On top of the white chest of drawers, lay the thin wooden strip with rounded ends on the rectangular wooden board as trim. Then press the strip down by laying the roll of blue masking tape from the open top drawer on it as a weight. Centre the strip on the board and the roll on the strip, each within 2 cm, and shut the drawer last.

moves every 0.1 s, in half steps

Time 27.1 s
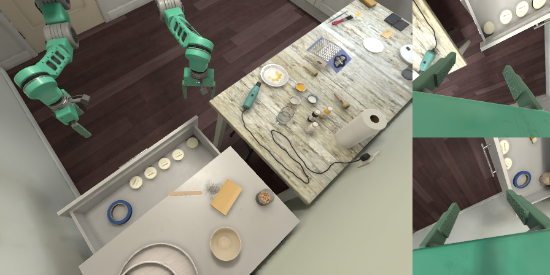C566 R385700354510600497548493412104e356673440 L496704391500600496400500502104e463665479

hold
B501500503
B502499509
B504499518
B506498528
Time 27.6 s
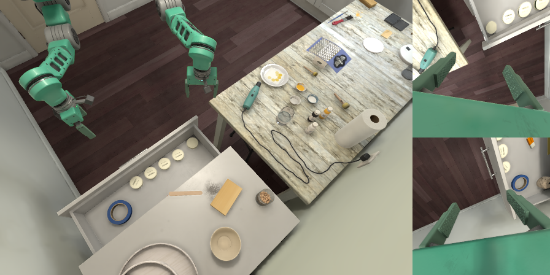C566 R391700353510600498551493414104e358673438 L500704394500600496400500499104e464665480

B508497538
B509497546
B511497553
B513496560
B514496566
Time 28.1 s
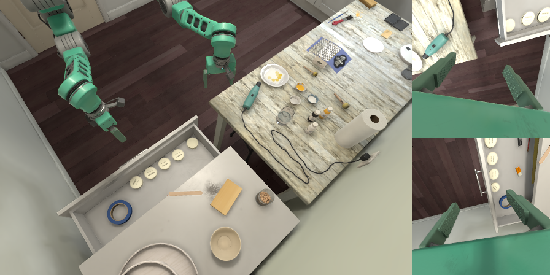C566 R420700348510600500566493426104e370673427 L520704410501600496402500479104e467665487

B515495571
B516495576
B517495579
B518495581
B518495582
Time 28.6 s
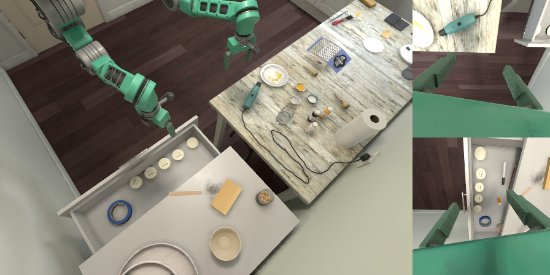C566 R461700352509600502583493445104e394673413 L541704437501600496411500455104e470665498

B517496581
B517496580
B516495578
B516495575
B515496569
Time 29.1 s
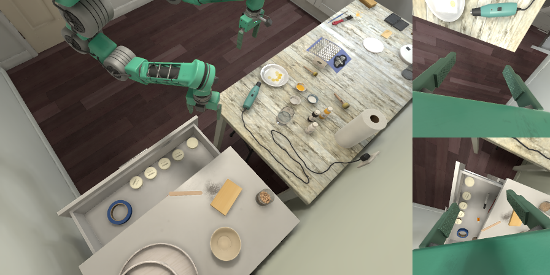C566 R507700370508600505597493475104e422673407 L555704476502600497430500429104e469665511

B513496563
B512496557
B511497550
B509497542
B507498534
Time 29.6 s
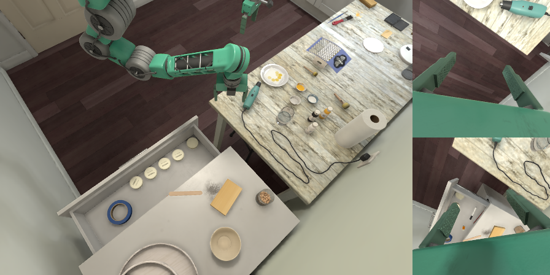C566 R529700386507600507599493493104e441673408 L558704500503600498444500417104e466665519

B505498525
B503499516
hold
hold
hold
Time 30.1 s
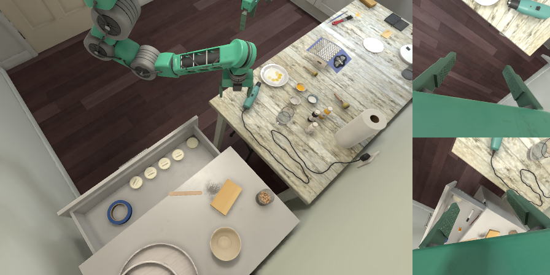C566 R535700392507600507600493498104e446673409 L558704506503600498448500414104e465665521

hold
hold
R497502496500506500500
R496504491503514499497
R492508482504528500500
R488510475507540499493e489508496
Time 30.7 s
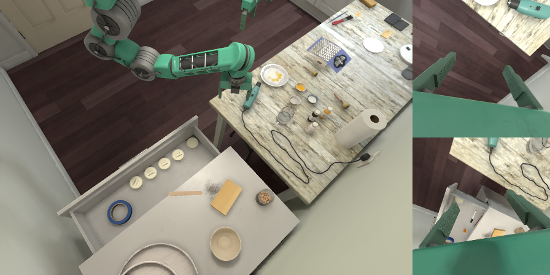C566 R534701389508599508599493484104e445675409 L558704506503600498448500414104e465665521

R485512469507550499500e483508502
R483514464508556498490e481514501 Le500500500
R484516462509558496500
R483516464509558496497
R484514462509558496500
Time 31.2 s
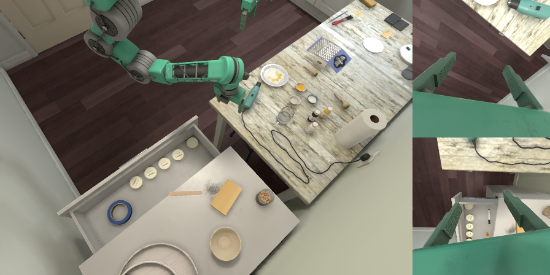C566 R530705380515598510580494440091e441679409 L558704506503600498448500414104e465665521

R484514462507558495497
R484516459507556495500
R483516461506556494497
R484516459507558492500
R485514460505558491497
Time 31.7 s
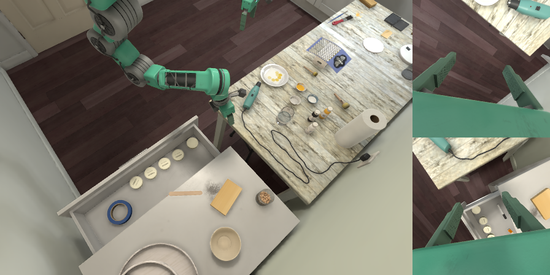C566 R526709371525597506541495409083e436686410 L558704506503600498448500414104e465665521

R486514458505558491500
R485514457502558492497
R483516456502558492500
R483516456500558491497
R483514456500558491500
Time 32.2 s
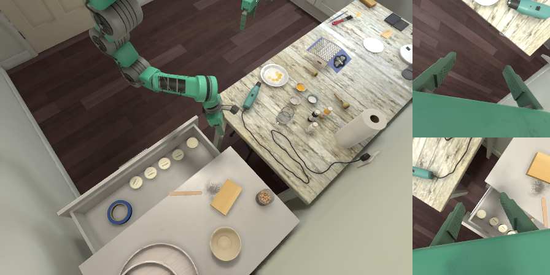C566 R522712360532594494492496400075e431691413 L558704506503600498448500414104e465665521

R481514455499558490497
R481514455499558490500
R479516455497558489497
R479514455496558491500
R478514454495558493500
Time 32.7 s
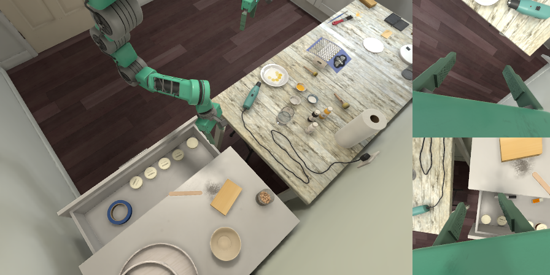C566 R517716350533592477450497414069e427694417 L558704506503600498448500414104e465665521

R478514454495558493497
R477514455493558492494
R477514455492558493500
R477514455492558493497
R475514454491560495500
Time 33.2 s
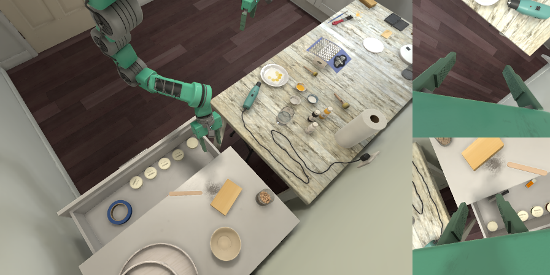C566 R512719338522588458414497448059e426696417 L558704507503600498448500414104e465665521

R471514457491558495497
R471514457490558497500
R471514457490558497497
R470514459489558499500
R469514460489558499497
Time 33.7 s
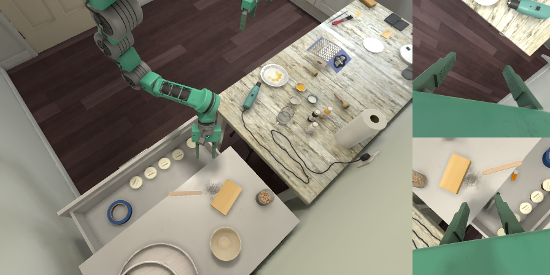C566 R504723328500584446400498496053e430697414 L558704506503600498448500414104e465665521

R469516460491558500500
R469516460490558501500
R469516460489558503497
R468518462491558504494
R467520464491558504500
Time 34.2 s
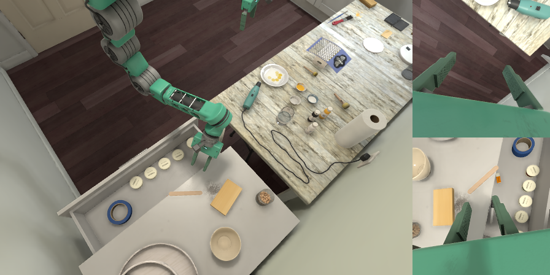C566 R496727317468579447413499550044e440697407 L558704507503600498448500414104e465665521

R467522464491556504500
R468526467493556505500
R469528465493558505495
R467528464493558508500
R467532464493558508500
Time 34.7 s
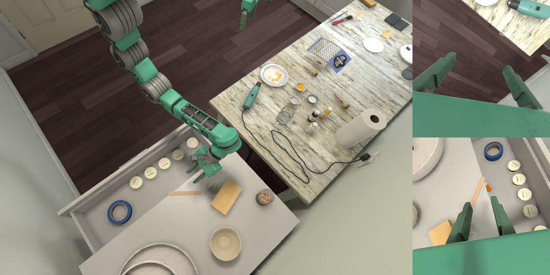C566 R488734308442573464447499585039e453694395 L558704506503600498448500414104e465665521

R469540465495558509500
R470546463496558507497
R472550464498554508500
R473550467498546508500
R479542475499534506500e533454436
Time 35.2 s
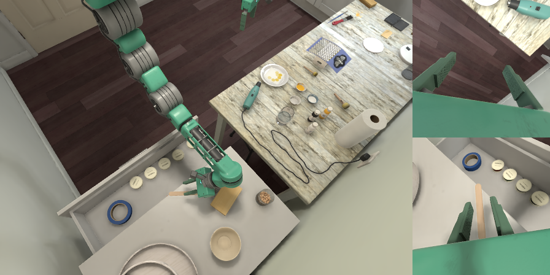C566 R480746300426567493490500600036e465685376 L558704506503600498448500414104e465665521

R486530483499520502500e520462454
R493516492498510499500e510480478
R499508497e501496494
Re500502500
hold
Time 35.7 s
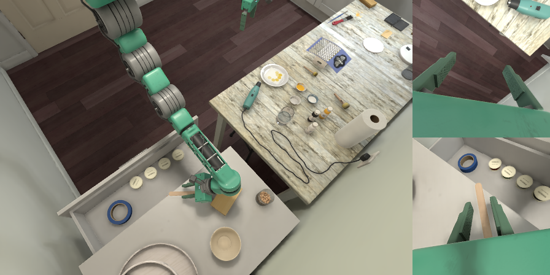C566 R479749298426567498497500600036e468680369 L558704507503600498448500414104e465664521

hold
R500502500
R498506499
R496510498
R496510498
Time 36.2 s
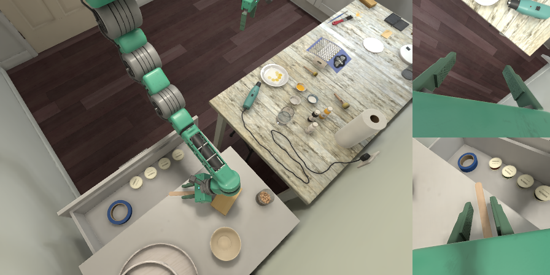C566 R479750298426567498497500600036e468680369 L558704506503600498448500414104e465664521

R499510497
R501510498
R500512500
R500514500
R500514500
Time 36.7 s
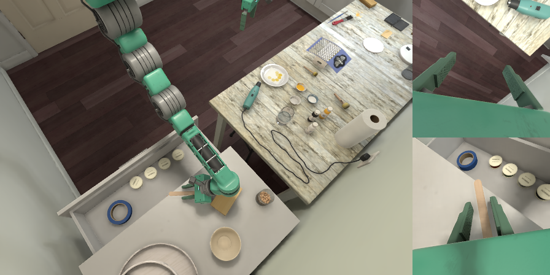C566 R479753298426567498497500600036e469680368 L558704507503600498448500414104e465664521

R500512500
R500512500
R500500500
hold
hold
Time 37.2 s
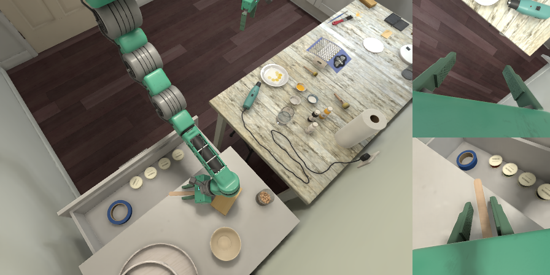C566 R479754298426567498497500600036e469679368 L558704507503600498448500414104e465664521

hold
R500500500
hold
R500500500500500500490
R497504501
R496506500500500500475
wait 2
R496506500
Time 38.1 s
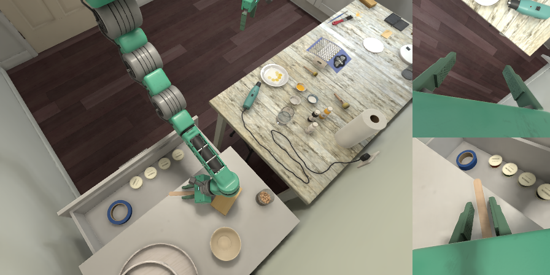C566 R478754298426567498497500600028e469679368 L558704507503600498448500414104e465664521

hold
hold
hold
hold
R498502499500500500492
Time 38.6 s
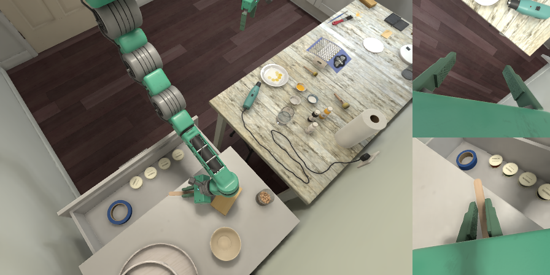C566 R478754297426567498497500600017e469680368 L558704506503600498448500414104e465664521

hold
R499500502
R499494502
R499484502
R500468500
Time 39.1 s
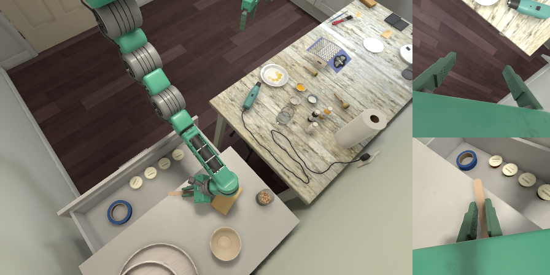C566 R478753298426567498497500600016e468680369 L558704507503600498448500414104e465664521

R501458498
R500462500
R500474500
R500488500
R500494500
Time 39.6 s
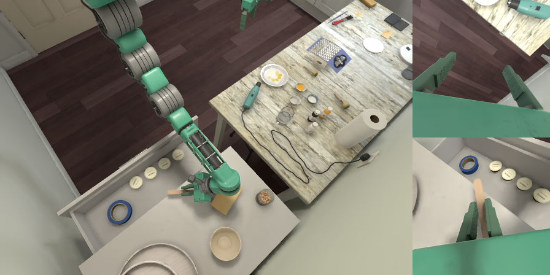C566 R478746298426567498497500600016e467681370 L558704507503600498448500414104e465664521

R500498500
hold
hold
R508500498500494500500
R521500495500488500500
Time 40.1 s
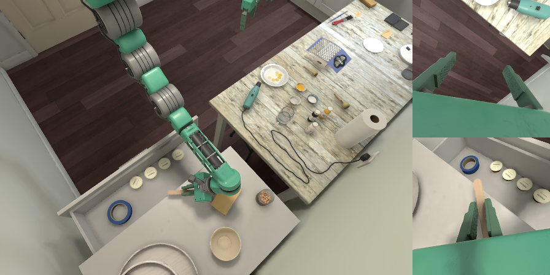C566 R479745297426567496495500600016e467681370 L558704506503600498448500414104e465664521

R542498493500476500500
R561496488500464500500
R578496486500454500500
R587496483500450500500
R591496484498448499500
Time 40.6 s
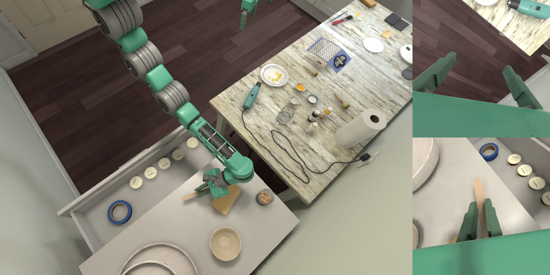C566 R496744294431567472462500592016e472681374 L558704507503600498448500414104e465664521

R593494485498448499500
R594496485500446500500
R594496485500446500500
R592502486501450498500
R582510488501454498500
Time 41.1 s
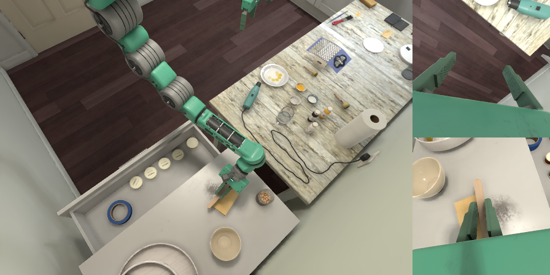C566 R517744291448567447429500570016e476682380 L558704507503600498448500414104e465664521

R562520491500466500500
R537530495500480500500
R517530498500490500500
R505522498
hold
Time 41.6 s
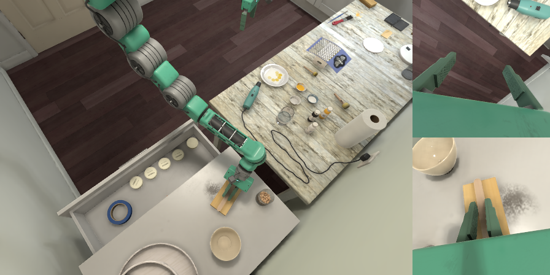C566 R526749290457567439418500557016e478681381 L558704507503600498448500414104e465664521

hold
hold
R500500500500500500510
R500500500500500500507
hold
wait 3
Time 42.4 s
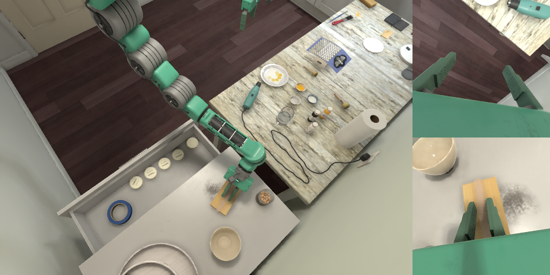C566 R526750290458567439418500557024e478681380 L558704506503600498448500414104e465664521

hold
R500488500
R496476500500500500504
R481464501
R461464504500500500506
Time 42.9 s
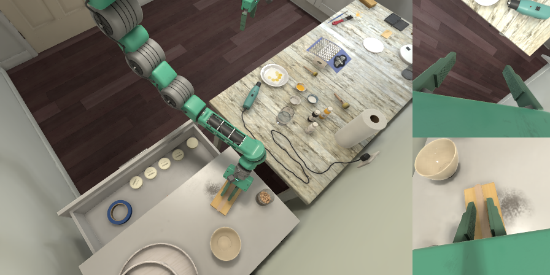C566 R525746290458567439418500557023e476683382 L558704506503600498448500414104e465664521

R432474508
R408488509497498501508
R390496510
R382498511496498503500
R383498509
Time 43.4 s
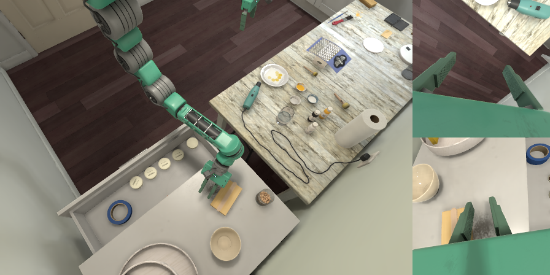C566 R500742292459566437417501555032e456695392 L558704506503600498448500414104e465664521

R385498510498498504504
R384498512
R382498511496498503500
R382500511
R384500512496498503504
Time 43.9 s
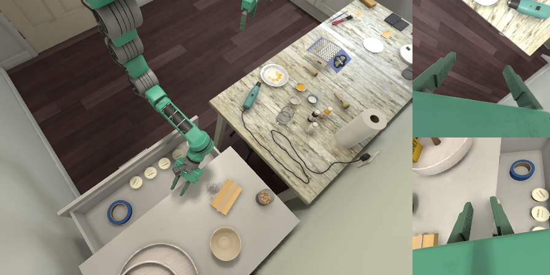C566 R471741295459564435416501554038e437700407 L558704507503600498448500414104e465664521

R385498510
R383500509
R384506503496498503500
R386516500496498503504
R388528492
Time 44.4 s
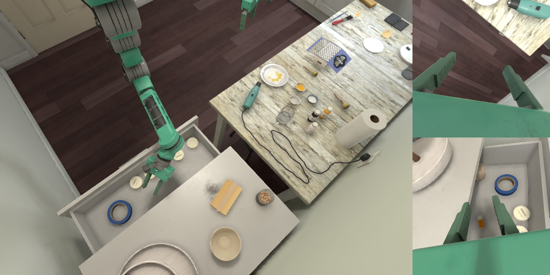C566 R442744296459562433415500552044e427700422 L558704507503600498448500414104e465664521

R394536481499498502500
R403550470499498502500
R413564464
R425572454496500503500
R436580447
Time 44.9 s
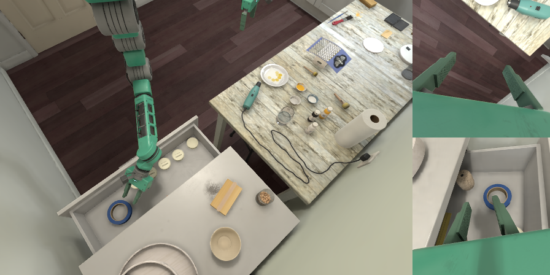C566 R420758287459561432414500551044e430701423 L558704506503600498448500414104e465664521

R447586442497498501500
R457586438
R466584441
R472574446
R481556460
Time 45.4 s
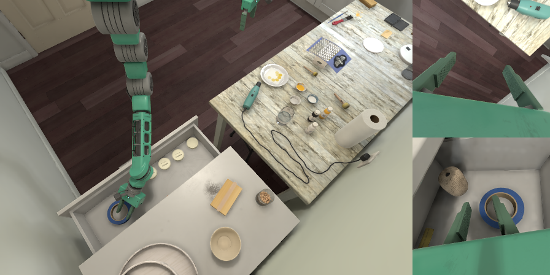C566 R410776275460560431414500551044e433703406 L558704506503600498448500414104e465664521

R489536474
R495518488
hold
hold
hold
hold
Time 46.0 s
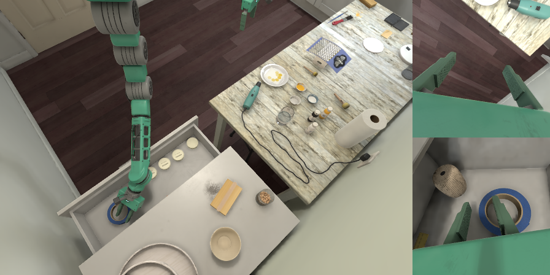C566 R409781271460560431414500551044e433703401 L558704507503600498448500414104e465664521

R501508498
R501516498
R499526497
R498530495
R497534496
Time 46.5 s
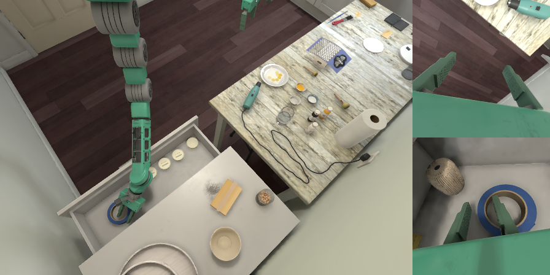C566 R409785271460560431414500551044e433703398 L558704506503600498448500414104e465664521

R499532497500500500479
R499528497
R499522497
R499512497
hold
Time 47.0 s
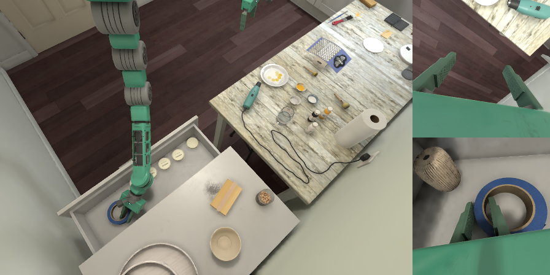C566 R408791270460560431414500551026e433702393 L558704507503600498448500414104e465664521

hold
R502500501500500500490
hold
R500500500
hold
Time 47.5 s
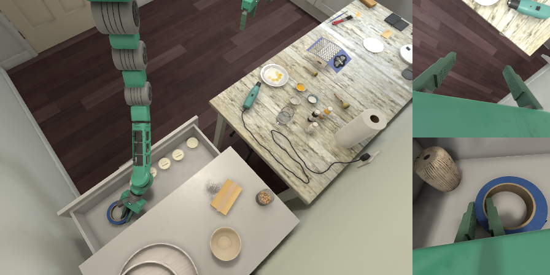C566 R409792270460560431414500551021e433702393 L558704506503600498448500414104e465664521

hold
R500500500500500500490
hold
hold
hold
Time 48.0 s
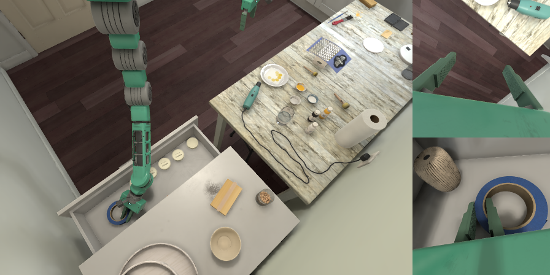C566 R408792270460560431414501551020e433702393 L558704506503600498448500414104e465664521

R500492500
R501482498
R502466496
R503458495
R501462498
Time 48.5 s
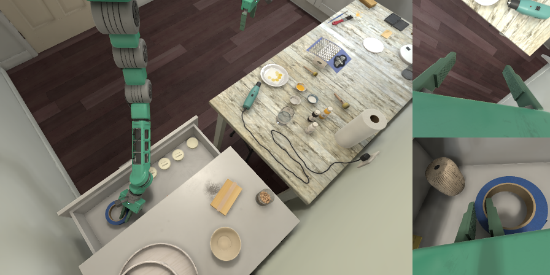C566 R409785269460560431414501551020e433702396 L558704507503600498448500414104e465664521

R501474498
R500484500
R500494500
hold
hold
hold
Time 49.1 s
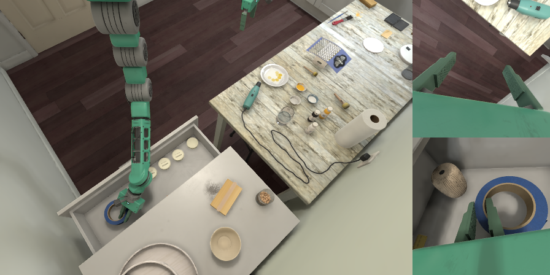C566 R409783269460560431414500551020e433702398 L558704507503600498448500414104e465664521

R505488503
R510474508500498500500
R519450515500496500500
R529430523499494502500
R538408527499494502500
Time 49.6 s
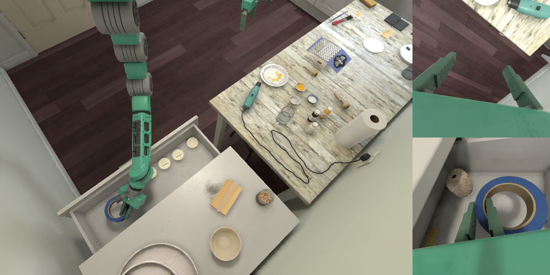C566 R413772273462560430412500548020e433703405 L558704507503600498448500414104e465664521

R543400530500494500500
R547398530500492500500
R554402530502492501500
R567410527502490501500
R580418525500490500500
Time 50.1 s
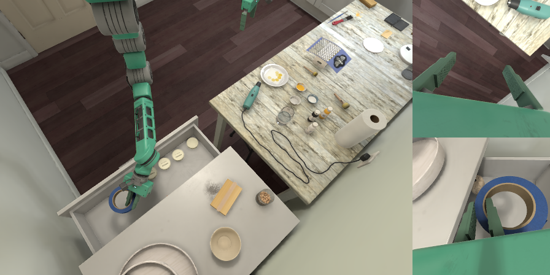C566 R427748280467560428409500542020e431701418 L558704506503600498448500414104e465664521

R595434522500490500500
R604452518500490500500
R613468509500490500500
R619482508500490500500
R621492504500488500500
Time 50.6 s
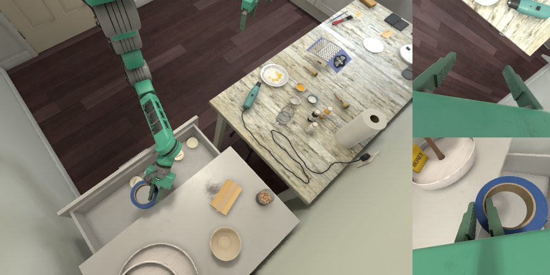C566 R454738284473560425406500534020e430700418 L558704506503600498448500414104e465664521

R621500504500488500500
R622504503500488500500
R622504503500490500500
R621502504500490500500
R621502504500490500500
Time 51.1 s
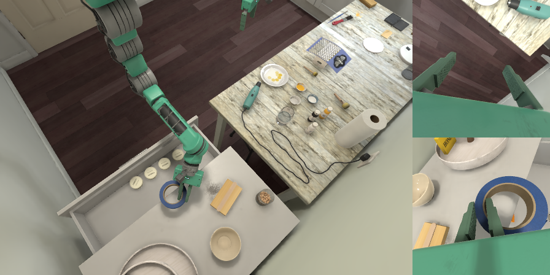C566 R484739285480560423403500525020e436700408 L558704506503600498448500414104e465664521

R621502504500488500500
R619502503500488500500
R619502503501490498500
R621502504501490498500
R621500504500490500500
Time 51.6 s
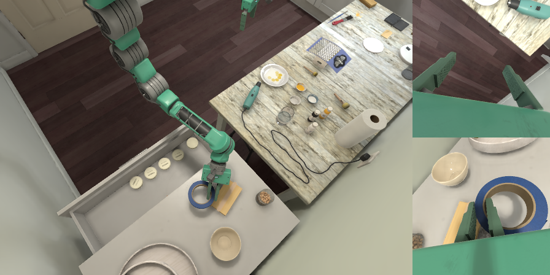C566 R514739286487560421401500517020e449698398 L558704506503600498448500414104e465664521

R618504505500488500500
R614508503500490500500
R603516504501490498500
R576526503
R542536502502496501500
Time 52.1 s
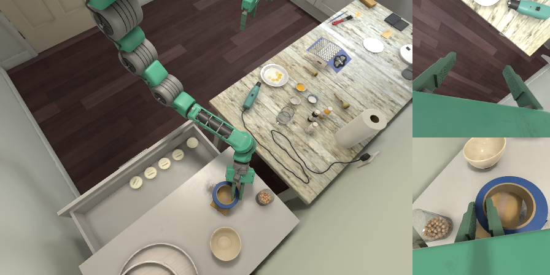C566 R538744287492560420401500510020e464692390 L558704506503600498448500414104e465664521

R515534501
R504522500500498500500
R500510500
hold
hold
R498500499500500500517
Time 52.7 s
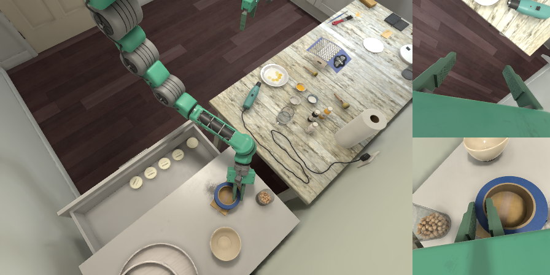C566 R539747287493560420400500509020e467691389 L558704507503600498448500414104e465664521

hold
R500500500
hold
hold
hold
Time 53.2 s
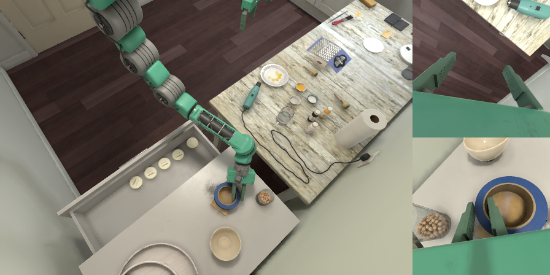C566 R539747287493560421400500509026e467691389 L558704506503600498448500414104e465664521

hold
hold
R500498500
R500488500
R500474500
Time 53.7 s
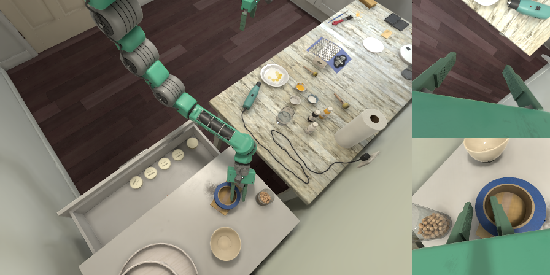C566 R539747287493560421400500509037e466691389 L558704507503600498448500414104e465664521

R496456503
R490446506500500500497
R470458518
R449478531500502500494
R424496547
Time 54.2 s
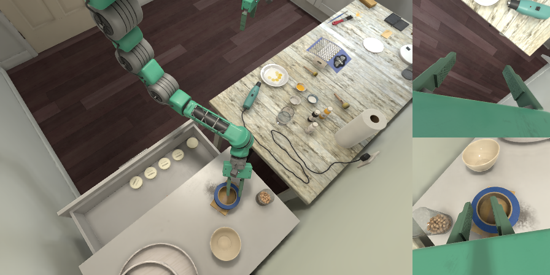C566 R532737292493560421400500509036e460694394 L558704506503600498448500414104e465664521

R410500556500502500491
R400502562502504501500
R398502563502504501497
R398504563
R398506563500502500500
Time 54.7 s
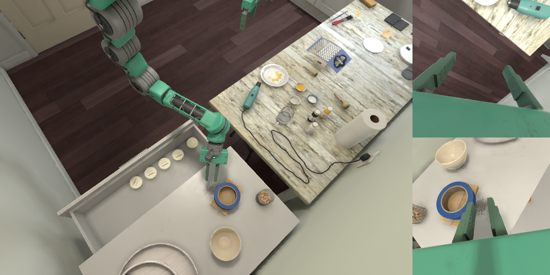C566 R508737307492561421401500511025e438700409 L558704506503600498448500414104e465664521

R397510564500504500500
R398512563500504500496
R398514563
R398516563502502501500
R400516562502504501500
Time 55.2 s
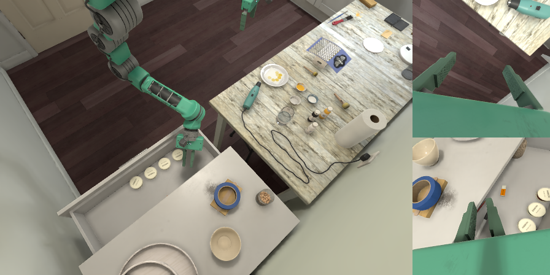C566 R485740321490562422401501513021e414697425 L558704507503600498448500414104e465664521

R400516562500504500497
R398516563
R398516563500502500500
R399516564502502501500
R399516564502504501496
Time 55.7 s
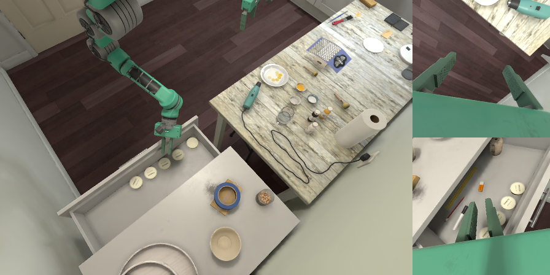C566 R458744338489562423401501515017e394684442 L558704506503600498448500414104e465664521

R400516562
R400516562
R400516562500502500500
R403518561
R424526547500502500500
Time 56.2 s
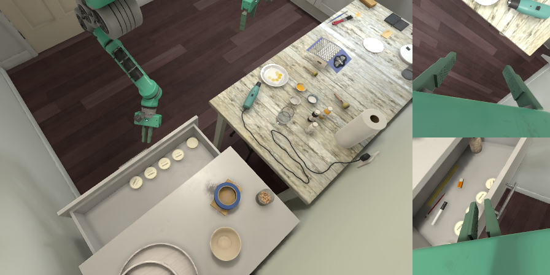C566 R435748352487563423401500517014e385666462 L557704506503600498448500414104e465664521

R448534533500502500497
R462538523
R473556517
R482584513
R493592501
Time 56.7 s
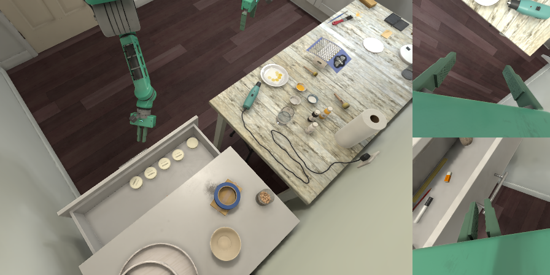C566 R426763358487563423402500518014e409665479 L558704507503600498448500414104e465664521

R502582492
R513554484
R518530480
R516510484
R509502491
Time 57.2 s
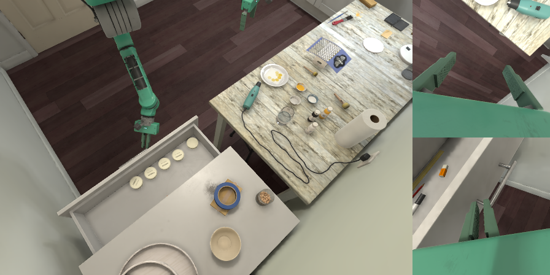C566 R428773355487563423402501517011e404674470 L557704506503600498448500414104e465664521

hold
hold
R501500498
R507500492
R514500483
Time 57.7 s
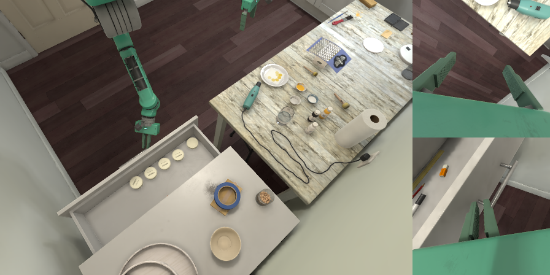C566 R429773354487563423402500517011e403675469 L558704507503600498448500414104e465664521

R523500471
R530500462500496500500
R546498445499488502500
R562498424497482501500
R570496413496478500500
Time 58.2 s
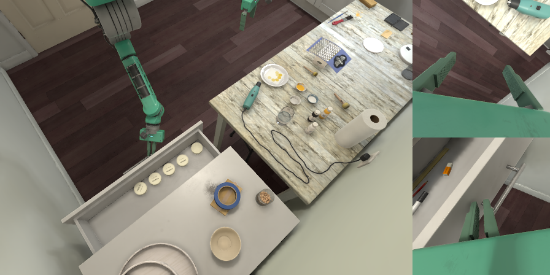C566 R437773344491563423401499511011e405682462 L557704507503600498448500414104e465664521

R571496411496478500500
R570496413496478500500
R569496415496478498500
R568498417496478498500
R567498416496478500500
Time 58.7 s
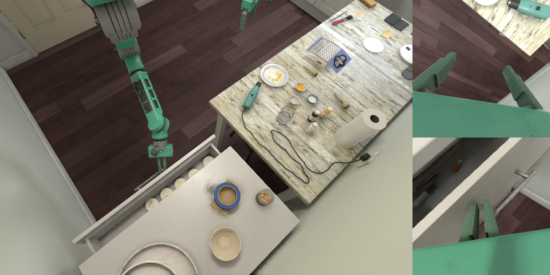C566 R454773323506560420400500493011e415693450 L558704507503600498448500414104e465664521

R567498416496478500500
R565498419496478498500
R556498430496480498500
R547498444496484498500
R533500461
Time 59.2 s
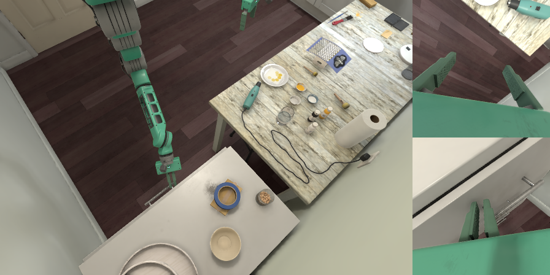C566 R468773305520557420403500476011e423700436 L558704506503600498448500414104e465664521

R523502474
R519502483
R515502485
R508502490
hold
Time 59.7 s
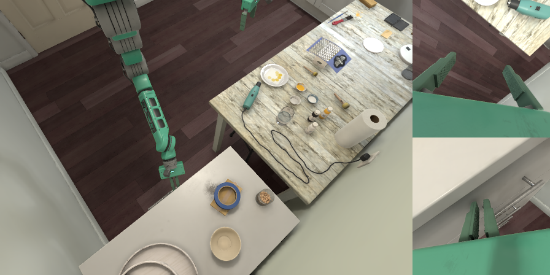C566 R473773300521557421403500475011e424701430 L558704506503600498448500414104e465664521

hold
hold
hold
hold
hold
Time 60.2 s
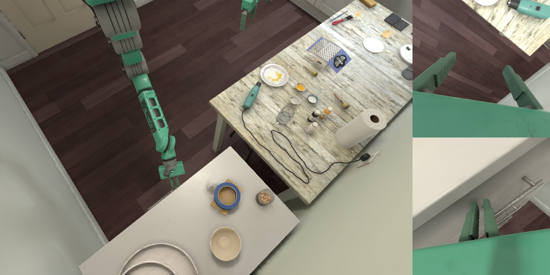C566 R473773300521557421403500475011e424701430 L558704506503600498448500414104e465664521

R499500511500500500540
R494498524500500500540
R488496546502500501540
R484492559500500500540
R484482567500500500540
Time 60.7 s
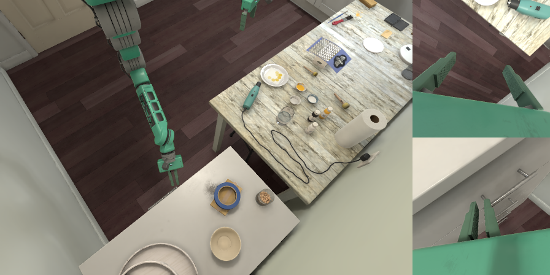C566 R470772309521557421403500475017e421699437 L558704506503600498448500414104e465664521

R482474566500500500540
R485464560500500500540
R485462556500500500540
R488468543500500500540
R491478529500498500540
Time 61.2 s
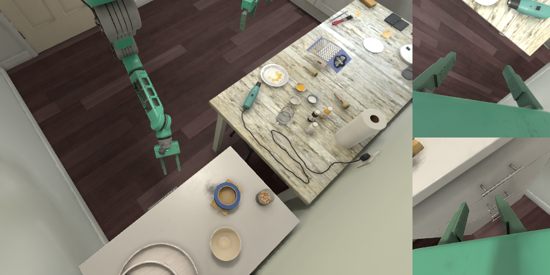C566 R467764323521558421403500475061e412692449 L558704507503600498448500414104e465664521

R497488514498500499540
R500496504498500499539
hold
hold
hold
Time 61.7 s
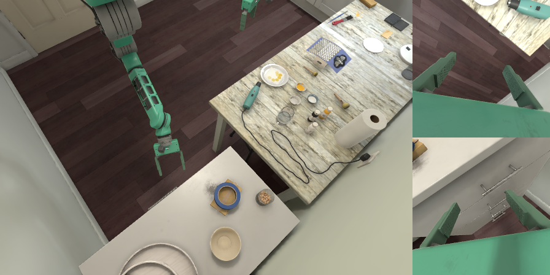C566 R467763324521557421403501475104e411691451 L558704506503600498448500414104e465664521

hold
hold
hold
hold
hold
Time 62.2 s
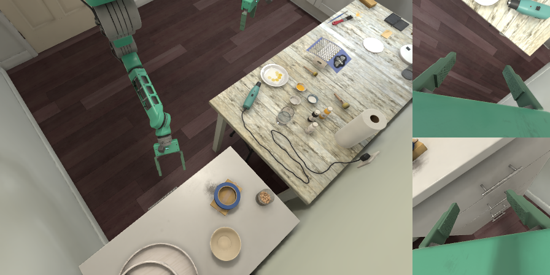C566 R467763324521557421403501475104e411691451 L558704506503600498448500414104e465664521

hold
hold
hold
hold
hold
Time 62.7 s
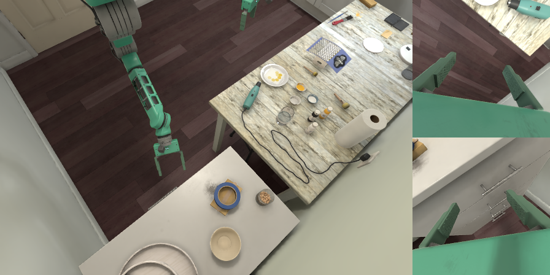C566 R467763324521557421403501475104e411691451 L558704506503600498448500414104e465664521

done
